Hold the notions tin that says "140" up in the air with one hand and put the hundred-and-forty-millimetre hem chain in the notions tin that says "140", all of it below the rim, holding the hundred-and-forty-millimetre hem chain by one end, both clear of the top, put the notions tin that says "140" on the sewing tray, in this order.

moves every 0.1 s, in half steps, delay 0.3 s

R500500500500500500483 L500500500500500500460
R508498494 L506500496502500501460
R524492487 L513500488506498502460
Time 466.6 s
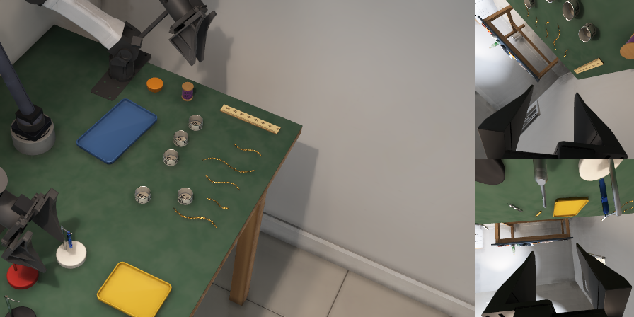C551 R437824441579555472530506595075 L500814572562553442523558578075

R547480499499492502500 L526502473514494503474
R569468526501482503500 L539510456521490505500
R587470556502476505500 L542520440525488507500
R593482575502474507500 L536530432526488509500
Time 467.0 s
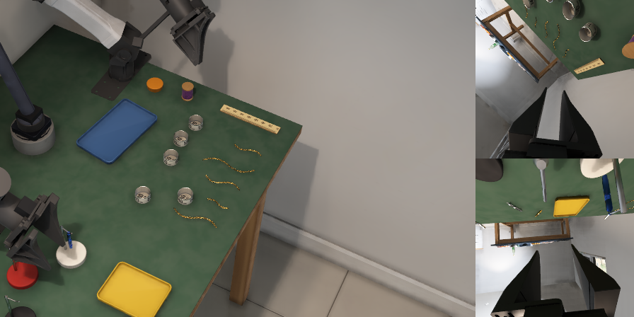C551 R439824440579555472530505595058 L501814570561556443522557579021

R589496584502474505500 L524534430527488507500
R585506589502472505500 L516538429527488507500
R582516594502472505500 L507542432527488507500
R579524595501472504500 L500546434527488507500
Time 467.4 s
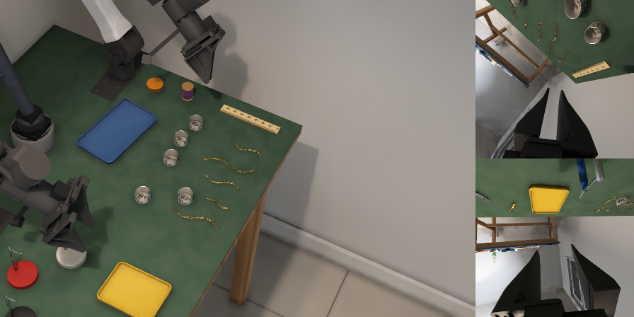C551 R454820451580559486513505599058 L507819560560567457514544589020

R575530594502472505500 L494552439528488510500
R575534594502472505500 L489558445528488510500
R573540593502472505500 L488562449528488510500
R569548594502472505500 L487566453528490510500
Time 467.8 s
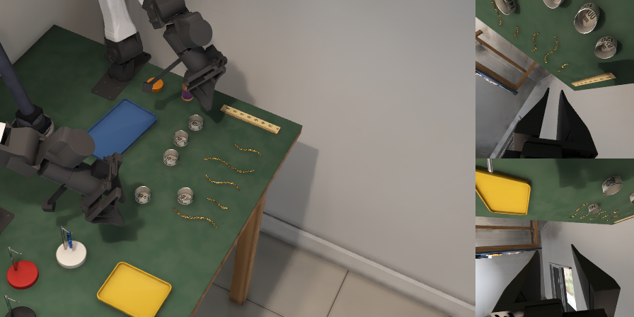C551 R467823467579562501496504600058 L509826549559576472507530595020

R565554594504470508500 L489566460526490509500
R561556591504470508500 L491564471523490506500
R556560583502472505500 L498554482518492504500
R550562570501476503500 L503538492
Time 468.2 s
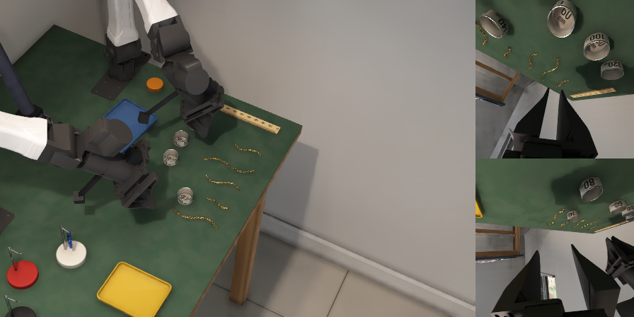C551 R481832486573566517476502597058 L506838538555583493498510599020

R539556552501484503500 L503522497
R527542533
R516524516
R508510507501498498500
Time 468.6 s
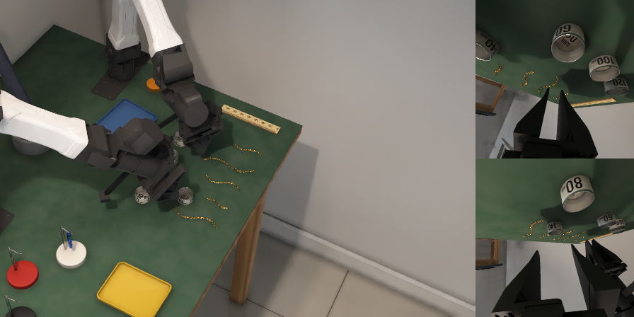C551 R491843500567568530460499592058 L506847535552585503494500600020

hold
hold
L504504501
R509502503 L508508503502500501500
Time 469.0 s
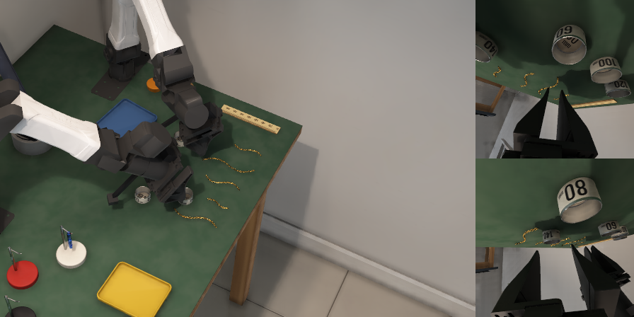C551 R493847503566569531458499591058 L506848534552585503494500600020

R517504506 L511514504
R525512509503500499500 L511524504503500499500
R525520509 L509532503503502499500
R519526507 L506532502
R511526504 L504528501
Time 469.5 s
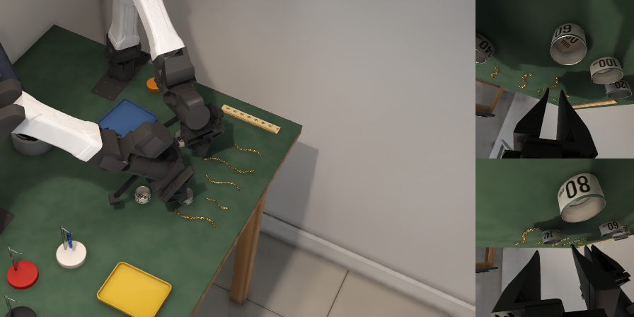C551 R494848503566569531458499591058 L507849535552585504494499600020

R505520504 L502520501
R504514501 L500514500
R502508501
hold
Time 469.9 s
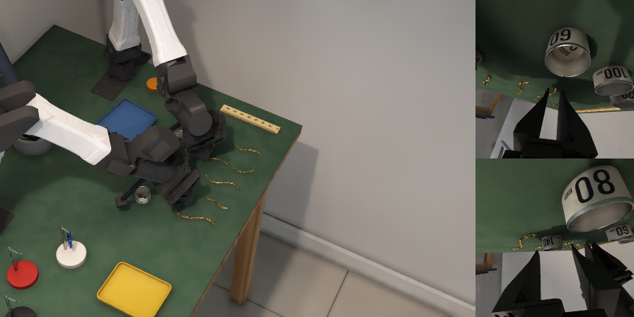C551 R498852504566568531459498591058 L508854535552585504495498600020

hold
hold
R501502503502500501471 L500506500500500500486
hold
L501508496
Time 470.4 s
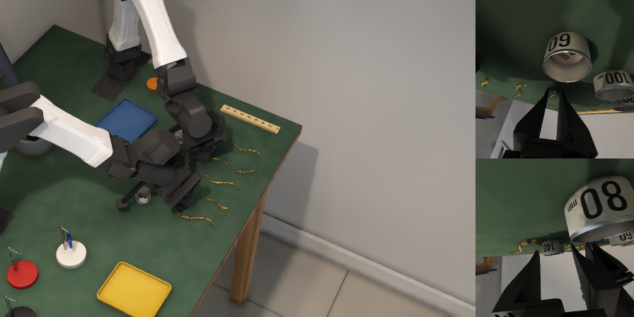C551 R498854504566568531459498591058 L508855535553585504495498600020

L501506496499500502497
hold
R502498501501500498493 L501506498499500502506
R502498501501500498504
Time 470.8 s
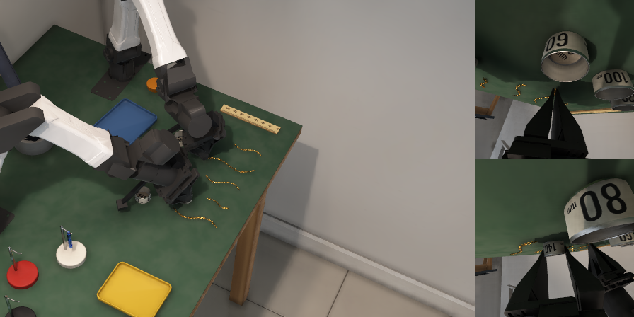C551 R498854504566568532459498591034 L508856536553585505495497600004

L499508497497500501497
hold
L498506499499500502505
hold
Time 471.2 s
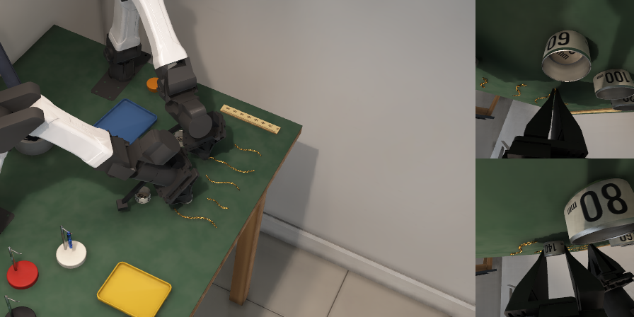C551 R498854504566568532459498591034 L508855536553585505495497600004

L498508499
L498506499499500502497
hold
L498506499499500502505
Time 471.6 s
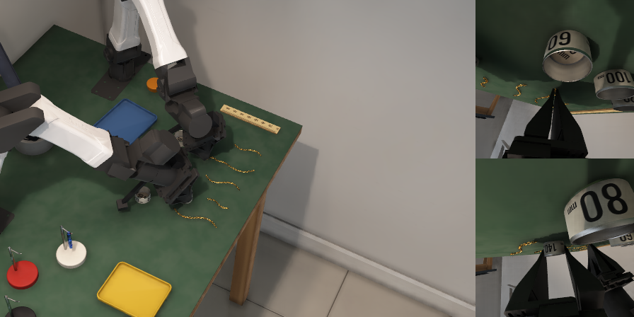C551 R498854504566568532459498591034 L508855535553585505495498600003

hold
L498508499499500502497
hold
L497506497499500502506
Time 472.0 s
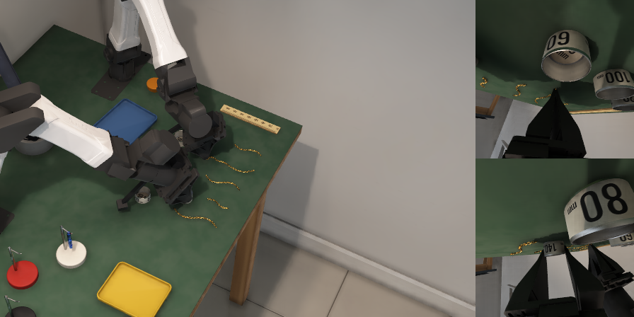C551 R498854504566568532459498591034 L508855536553585505495498600004

hold
hold
R500500500500500500500 L500500500500500500500
hold
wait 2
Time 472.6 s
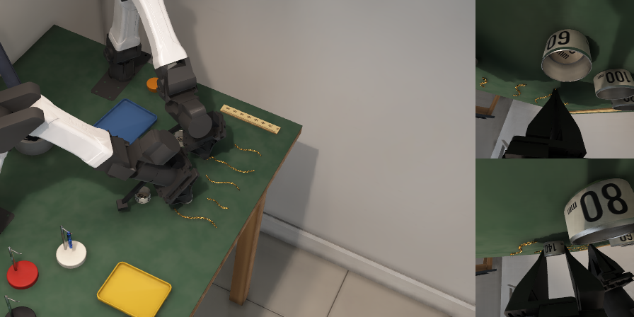C551 R498854504566568532459498591034 L508855536553584505495497600001

hold
R500496500 L506498496498500499497
R500490500 L513496494498502499500
R500480500 L524488491498508499506
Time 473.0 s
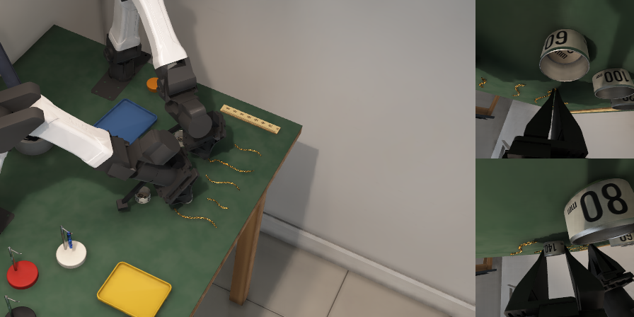C551 R498854504566568532459498591034 L508855536553584505495497600004

R502470501 L536480489496514499500
R503468503501496498500 L544472488493520495500
R504470506503490497500 L550466485491526495497
R504472508504486495500 L554458485490534492500
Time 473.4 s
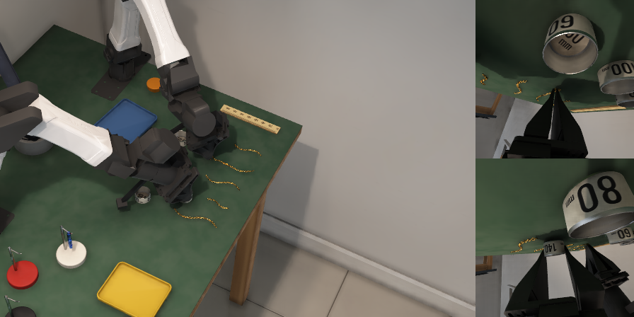C551 R498852505566568532458498591034 L511854535554584503497498600003

R506474508506484496500 L557452484488540492505
R507476509504484495500 L557446484486542491500
R509476510504484495500 L557442484486542491500
R509476512504484495500 L552438484486542491497
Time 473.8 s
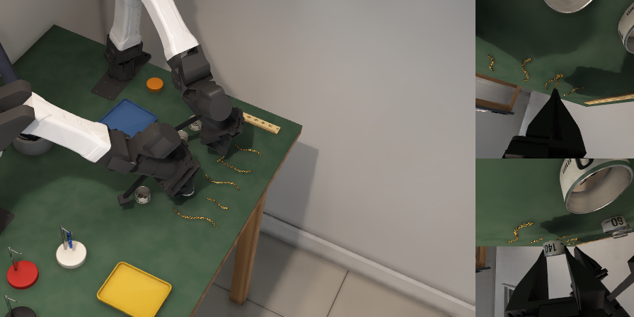C551 R499847506565566537453497588034 L520848533556582490515502599000

R509478512506484496500 L548436485489542490500
R510482514506484496500 L541432487487542489500
R512486515504484495500 L533430490487542489506
R511490517504484495500 L523428495486544491500
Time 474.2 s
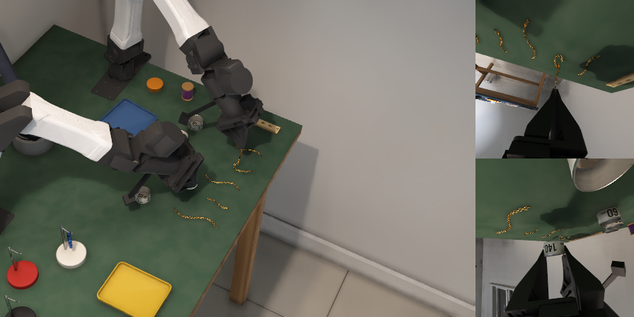C551 R500843507564563544446496584034 L529839531555579471538508592003

R511492517504484495500 L511430500488544492500
R513494517506482496500 L493432502488542492497
R515494518506482496500 L477432505488542492500
R515494518504484495500 L462434506488542492506
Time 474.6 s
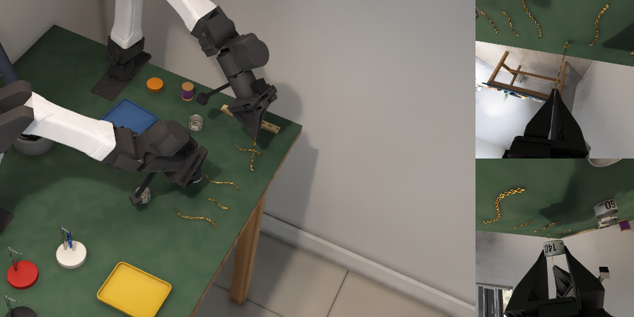C551 R503840510561559553437496577034 L536825529547571448565512575003

R513494517504484495500 L452436504490544492500
R513494517504484495500 L444438502490542492497
R512496519505484498500 L439438498488542492500
R513496517505484498500 L441442492488542492505
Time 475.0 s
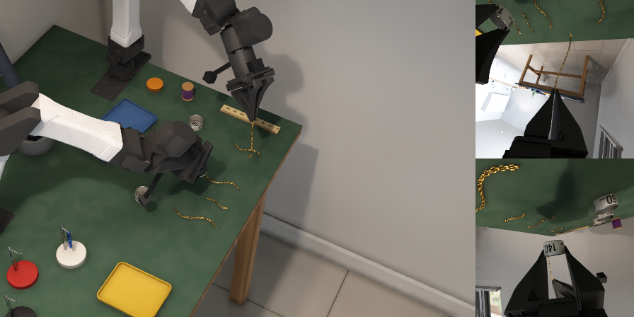C551 R505839513557556561429496570034 L531813529535564432583513554003

R513496517504484495500 L445446487488544492500
R511494518504484495500 L452452485488542492500
R511494518504484495500 L457456485488542492500
R511494517506484496500 L465462484488542492500
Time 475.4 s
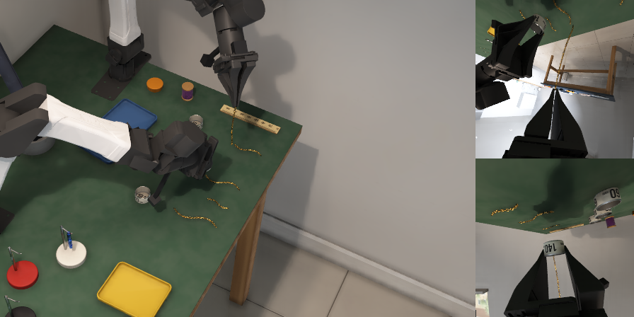C551 R508838517552552568422496563034 L521802528518557420595511529003

R509494516506484496500 L474468483488542492500
R511492518 L482476485488540492500
R512492519500494500500 L488482487490536492500
R510492514500496500500 L494490494491528495500
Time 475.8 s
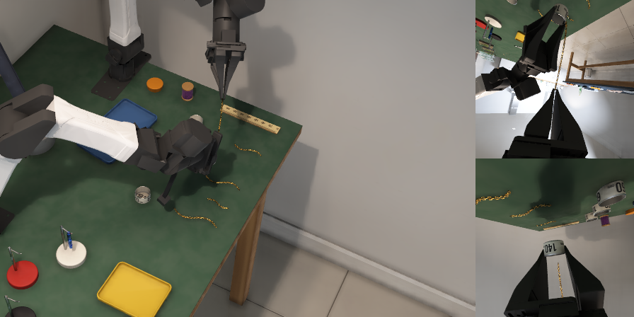C551 R510836520547548574417497555034 L514794526498551414600507502003

R505496510 L495496496492522497500
L497500497496512499500
L499500497
R499502502
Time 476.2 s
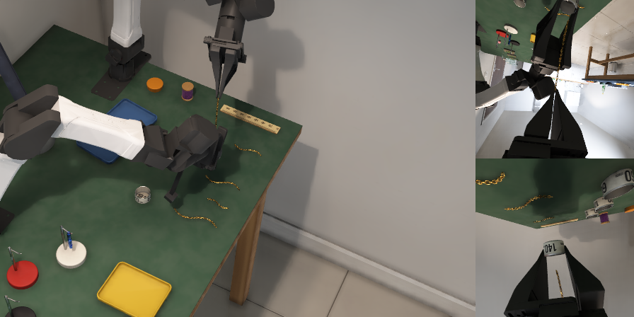C551 R512834523544547576415497552034 L512791524482546413598502481003

hold
hold
hold
hold
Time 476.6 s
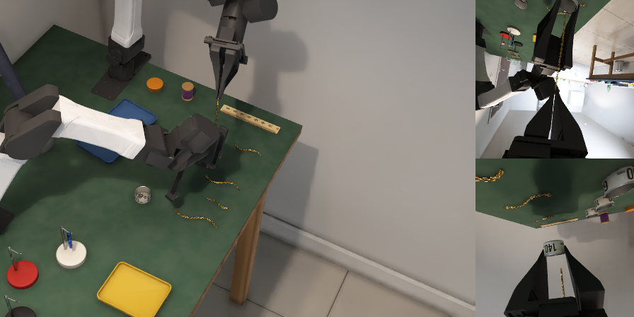C551 R512834523544547576414497552034 L512792523480545413597501478003

hold
hold
hold
hold
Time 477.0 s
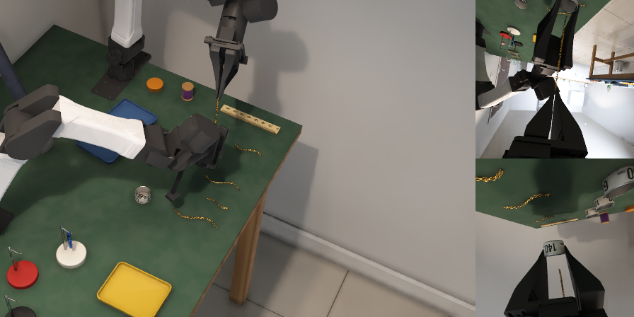C551 R512834523544547576414497552034 L512791523480545413597501478003

hold
hold
hold
hold
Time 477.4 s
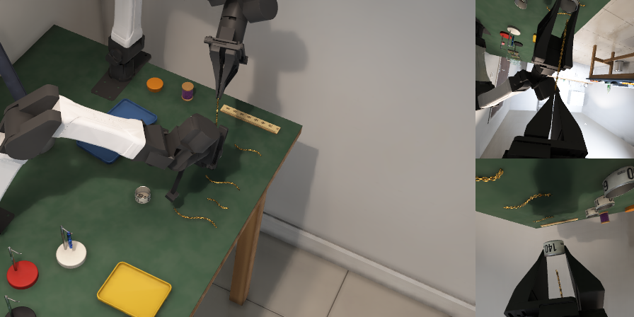C551 R512834523544547576414497552034 L512791523480545413597501478003

hold
hold
hold
hold
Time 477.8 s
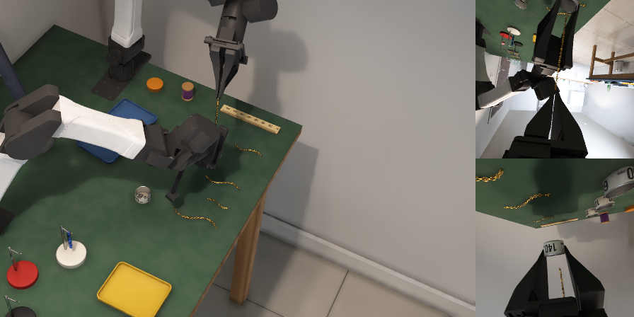C551 R512834523544547576414497552034 L512791523480545413597501478003

hold
hold
hold
hold
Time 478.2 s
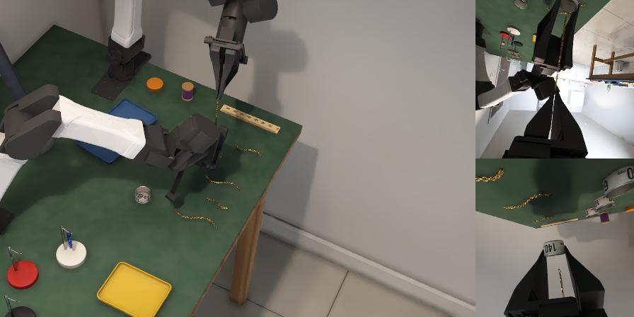C551 R512834523544547576414497552034 L512791523480545413597501478003

hold
hold
hold
hold
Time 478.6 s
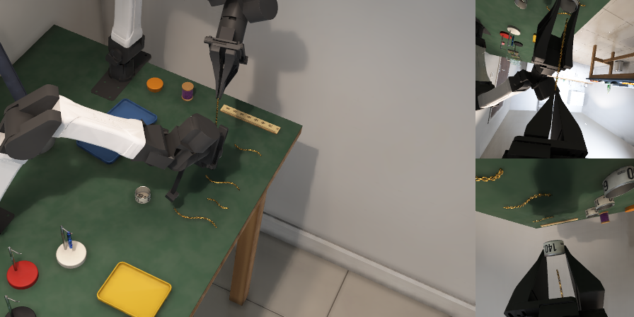C551 R512834523544547576414497552034 L512791523480545413597501478003

hold
hold
hold
hold
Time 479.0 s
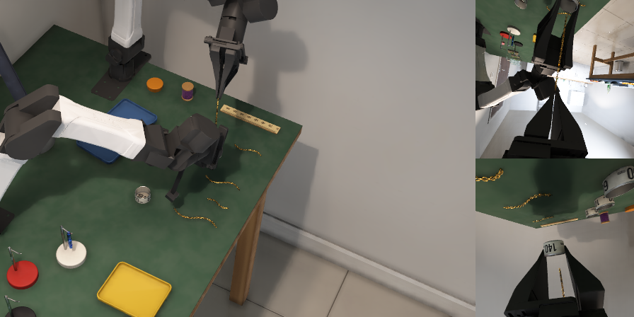C551 R512834523544547576414497552034 L512791523480545413597501478003

hold
hold
hold
hold
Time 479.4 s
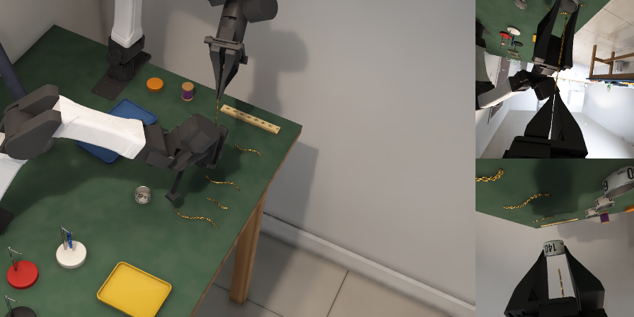C551 R512834523544547576414497552034 L512791523480545413597501478003

hold
hold
hold
hold
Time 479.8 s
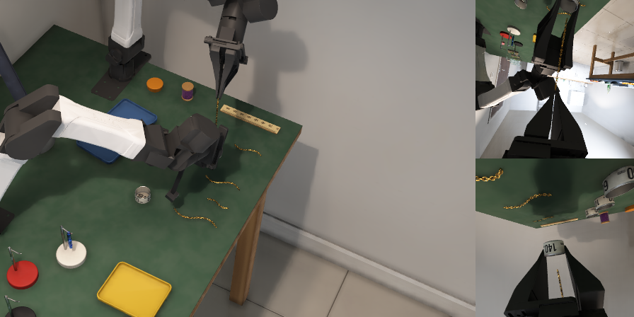C551 R512834523544547576414497552034 L512791523480545413597501478003

hold
hold
hold
hold
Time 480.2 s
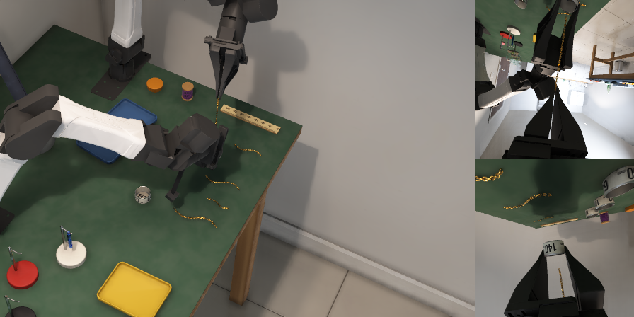C551 R512834523544547576414497552034 L512791523480545413597501478003

hold
hold
hold
hold
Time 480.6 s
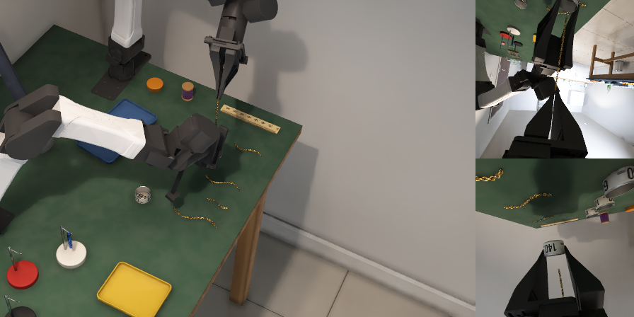C551 R512834523544547576414497552034 L512791523480545413597501478003

hold
hold
hold
hold
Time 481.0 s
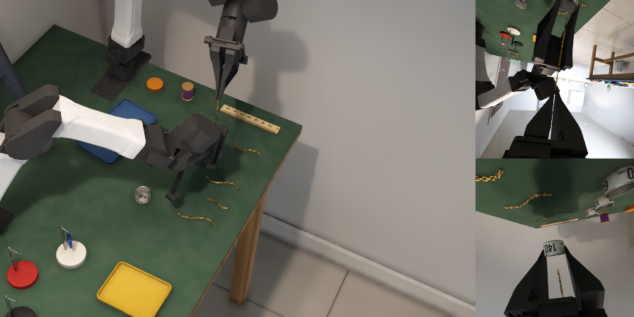C551 R512834523544547576414497552034 L512791523480545413597501478003

hold
hold
hold
L498504499
L499510497500502500500
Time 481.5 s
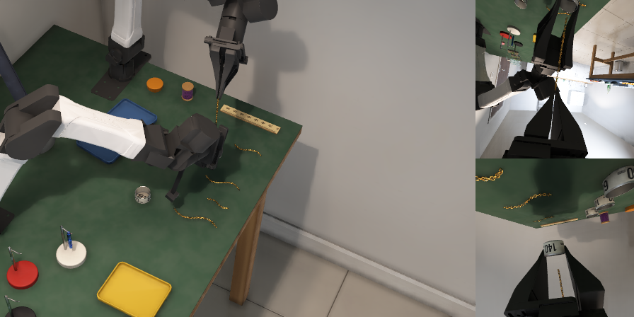C551 R512834523544547576414497552034 L512791523480545413597501478003

L499518497
L499526496
L501530496
L501532496
L499534497
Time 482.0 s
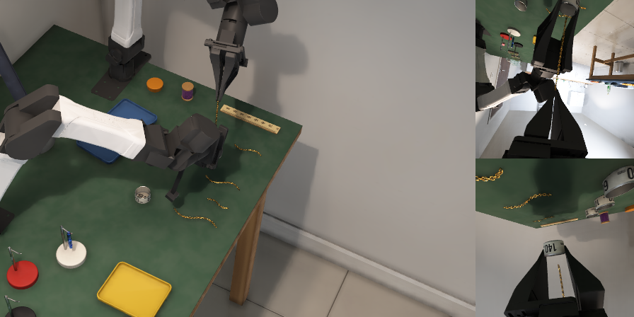C551 R512834523544547576414497552034 L511794523479546414597502477003

L498540499
L498546499
L498552499
L499556497
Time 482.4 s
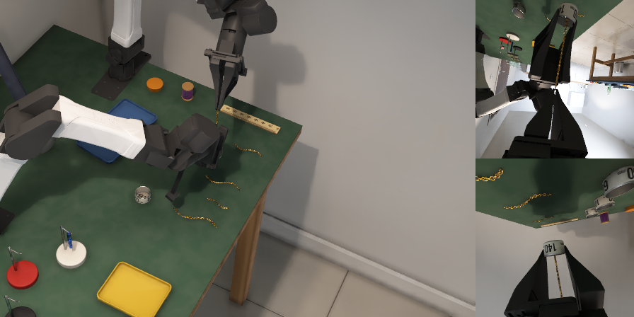C551 R512834523544547576414497552034 L511800523479546414597501477003

L499556497
L499554497
L499552497
L499552497
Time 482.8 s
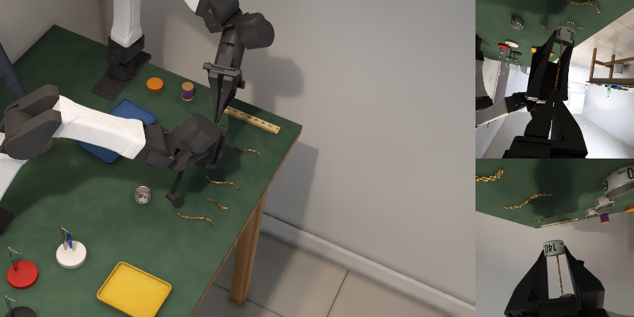C551 R512834523544547576414497552034 L511811522479546414597501477003

L501552498
L501550498
L501546498
L499540497
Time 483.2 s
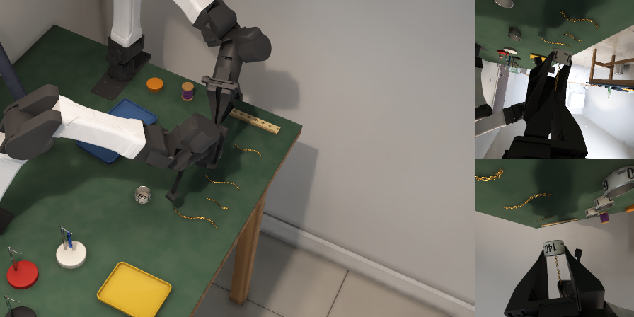C551 R512834523544547576414497552034 L511820522479545413597501477003

L499532497
L501524498
L503516499
hold
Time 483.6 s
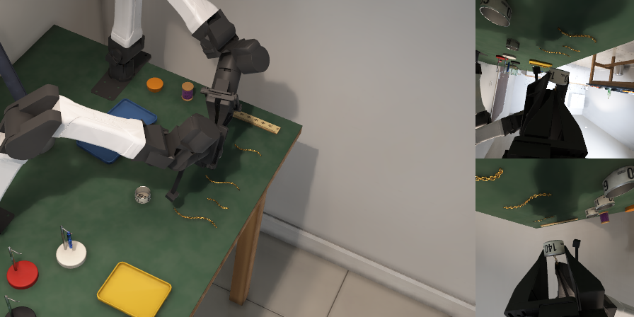C551 R512834523544547576414497552034 L511828522479545413597501476003

hold
hold
L502504501500500500510
hold
L501502498
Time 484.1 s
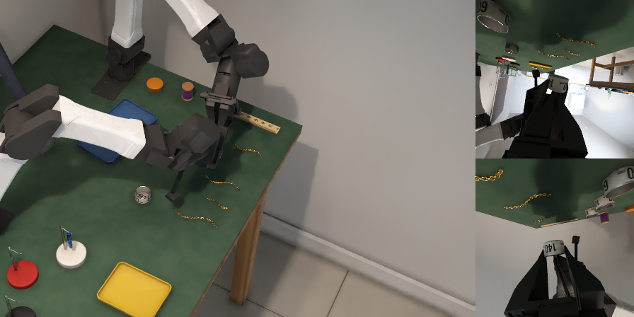C551 R512834523544547576414497552034 L511830522479545413597501476003

hold
hold
hold
L504490512
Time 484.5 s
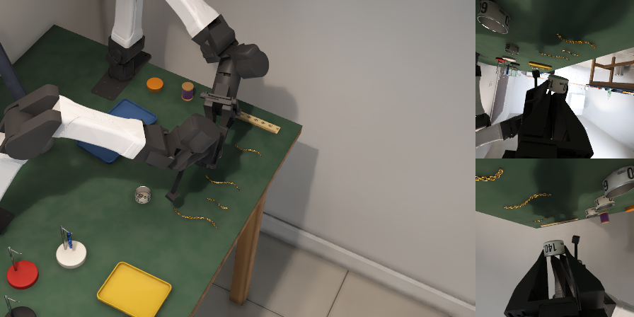C551 R512834523544547576414497552034 L511830522479545413597501476013

L505480529500498500500
L505466559503496499500
R497502503 L506458585504494499500
R487502506499500502500 L504460605511490500500
R475504512497502503500 L500468614515484501500
R452502523494504504500 L501474613521476501500
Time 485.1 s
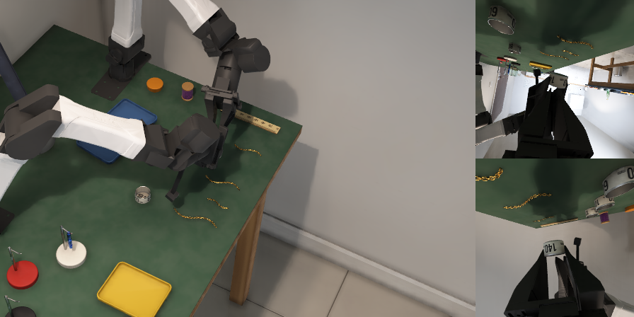C551 R513834523544547576414497552034 L512828527480546414598501478013

R431498535492506504500 L500480608523472500500
R411498543490510505500 L500484597525470500500
R398500549487512506500 L501486589527470501500
R391504553487512508500 L501488581528470499500
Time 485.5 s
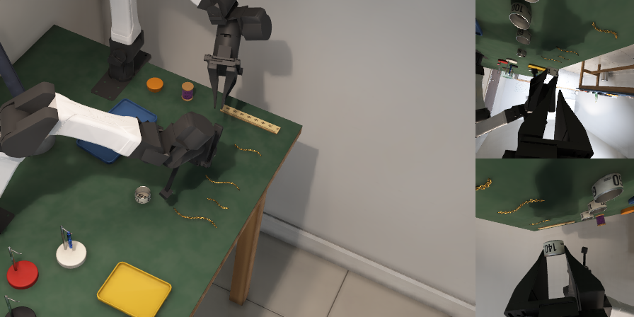C551 R508835526544550575415496552034 L512822547489554416599503488013

R387506558487510508500 L501490577528470499500
R387510558487510508500 L500490566525470500500
R389516557486512510500 L500492555523474502500
R391524553488512511500 L499494538516480501500
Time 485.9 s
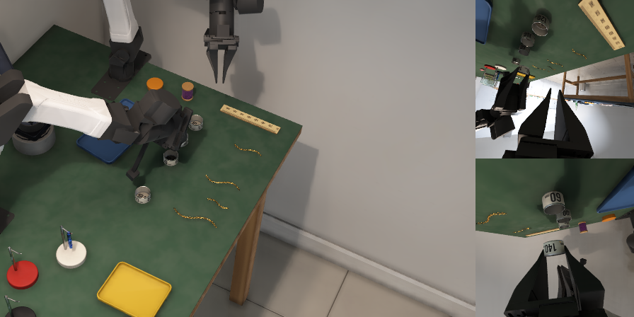C551 R492835533546556569418497557034 L513819562502565424600503506013

R396530550488510509500 L498498525510488501500
R412538541492508506500 L498498512506494500500
R433540529
R460536518
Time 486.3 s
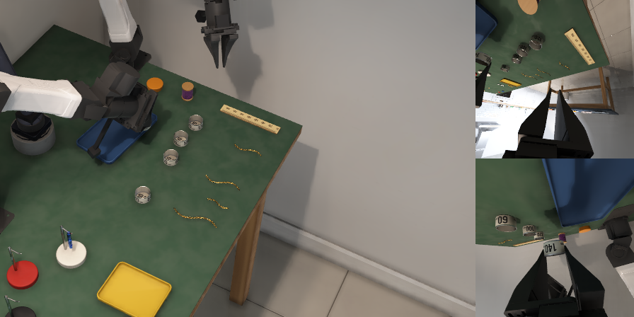C551 R469838546546565561422497563034 L513818574515577438597501525013

R482528511
R494518506
hold
hold
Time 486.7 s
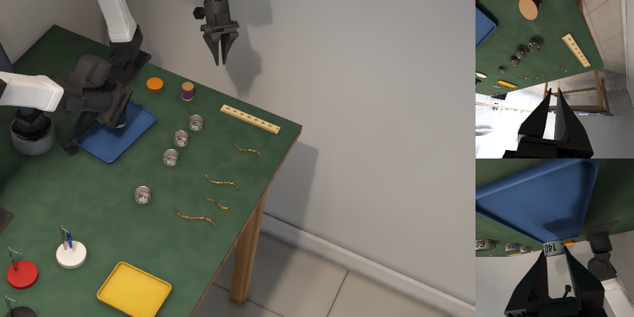C551 R455845552547568557424498565034 L513818576517578440596500527013

hold
R500506500
R500510500
R500518500
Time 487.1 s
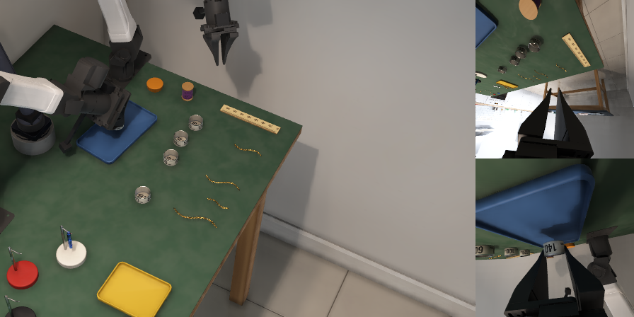C551 R454847552547568557424498565034 L513818576517578440596500527013

R500522500
R500522500
R502516501
R504510501
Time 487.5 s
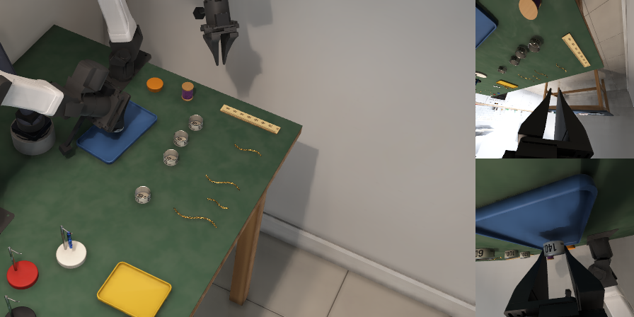C551 R454849552546568557424498565034 L513818576517578440596500527013

R504506501
R502504501
R500504500
hold
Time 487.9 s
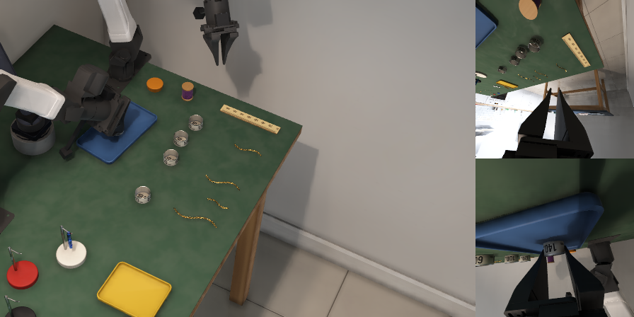C551 R454852552547568557424498565034 L513818576517578440596500527013

hold
R499504497497502501524
hold
hold
R500502500500500500500
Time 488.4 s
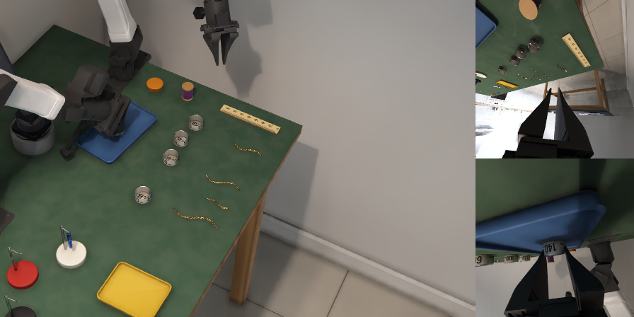C551 R454852552547567557424498565034 L513818576517578440596500527013

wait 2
R500500500
R499492497
R497480497
R493456491497500501500
R487438483494500504500
R476424472491498507500
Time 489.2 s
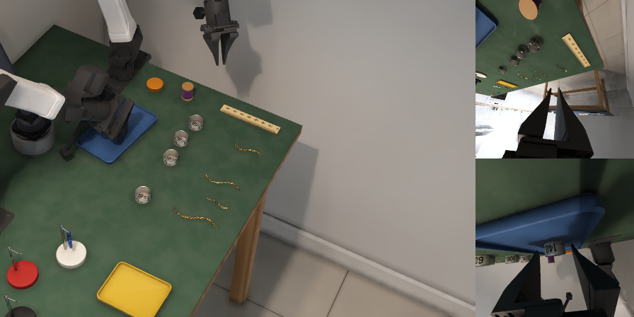C551 R454852552547568556424498565058 L513818576517578440596500527013

R466420463486498510500
R462426457483496511500
R462438457483496511500
R469454466487496508500
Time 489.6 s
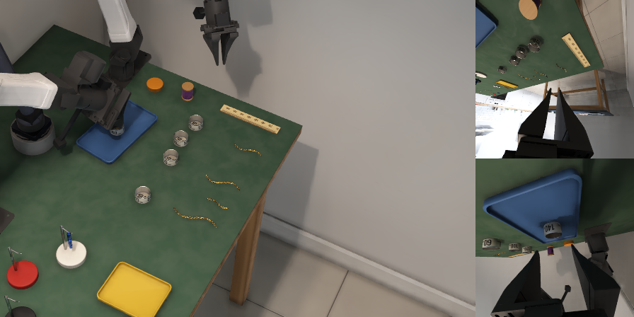C551 R451840548545572554424499565058 L513818576517578440596500527013

R479468476492498506500
R488482485
hold
hold
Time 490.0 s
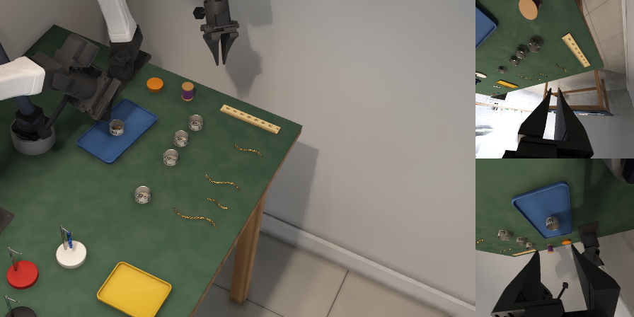C551 R445830541539579548423500563058 L513818576517578440596500527013

hold
hold
hold
hold
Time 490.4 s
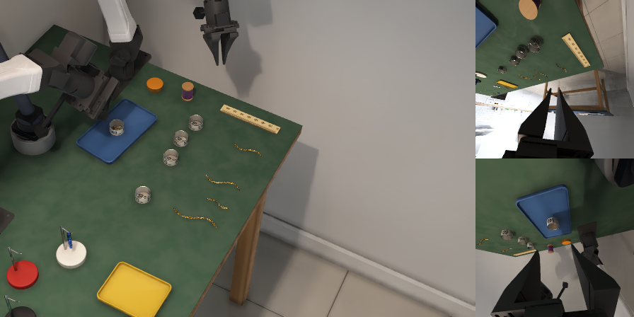C551 R444828540538580547423500563058 L513817576517578440596500527013

hold
hold
hold
hold
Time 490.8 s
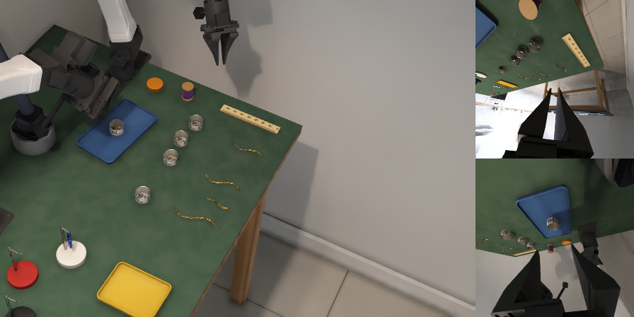C551 R444828540538580547423500563058 L513817576517578440596500527013

hold
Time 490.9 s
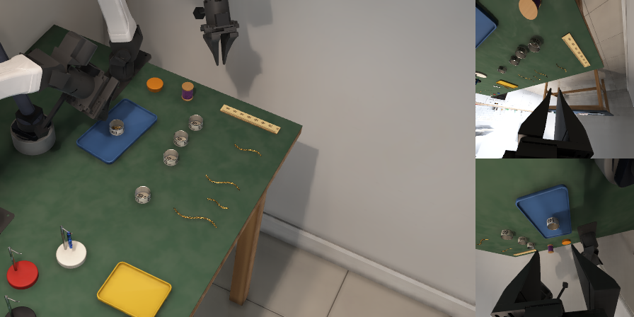C551 R444828540538580547423500563058 L513817576517578440596500527013

hold
hold
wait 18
L499500504
done
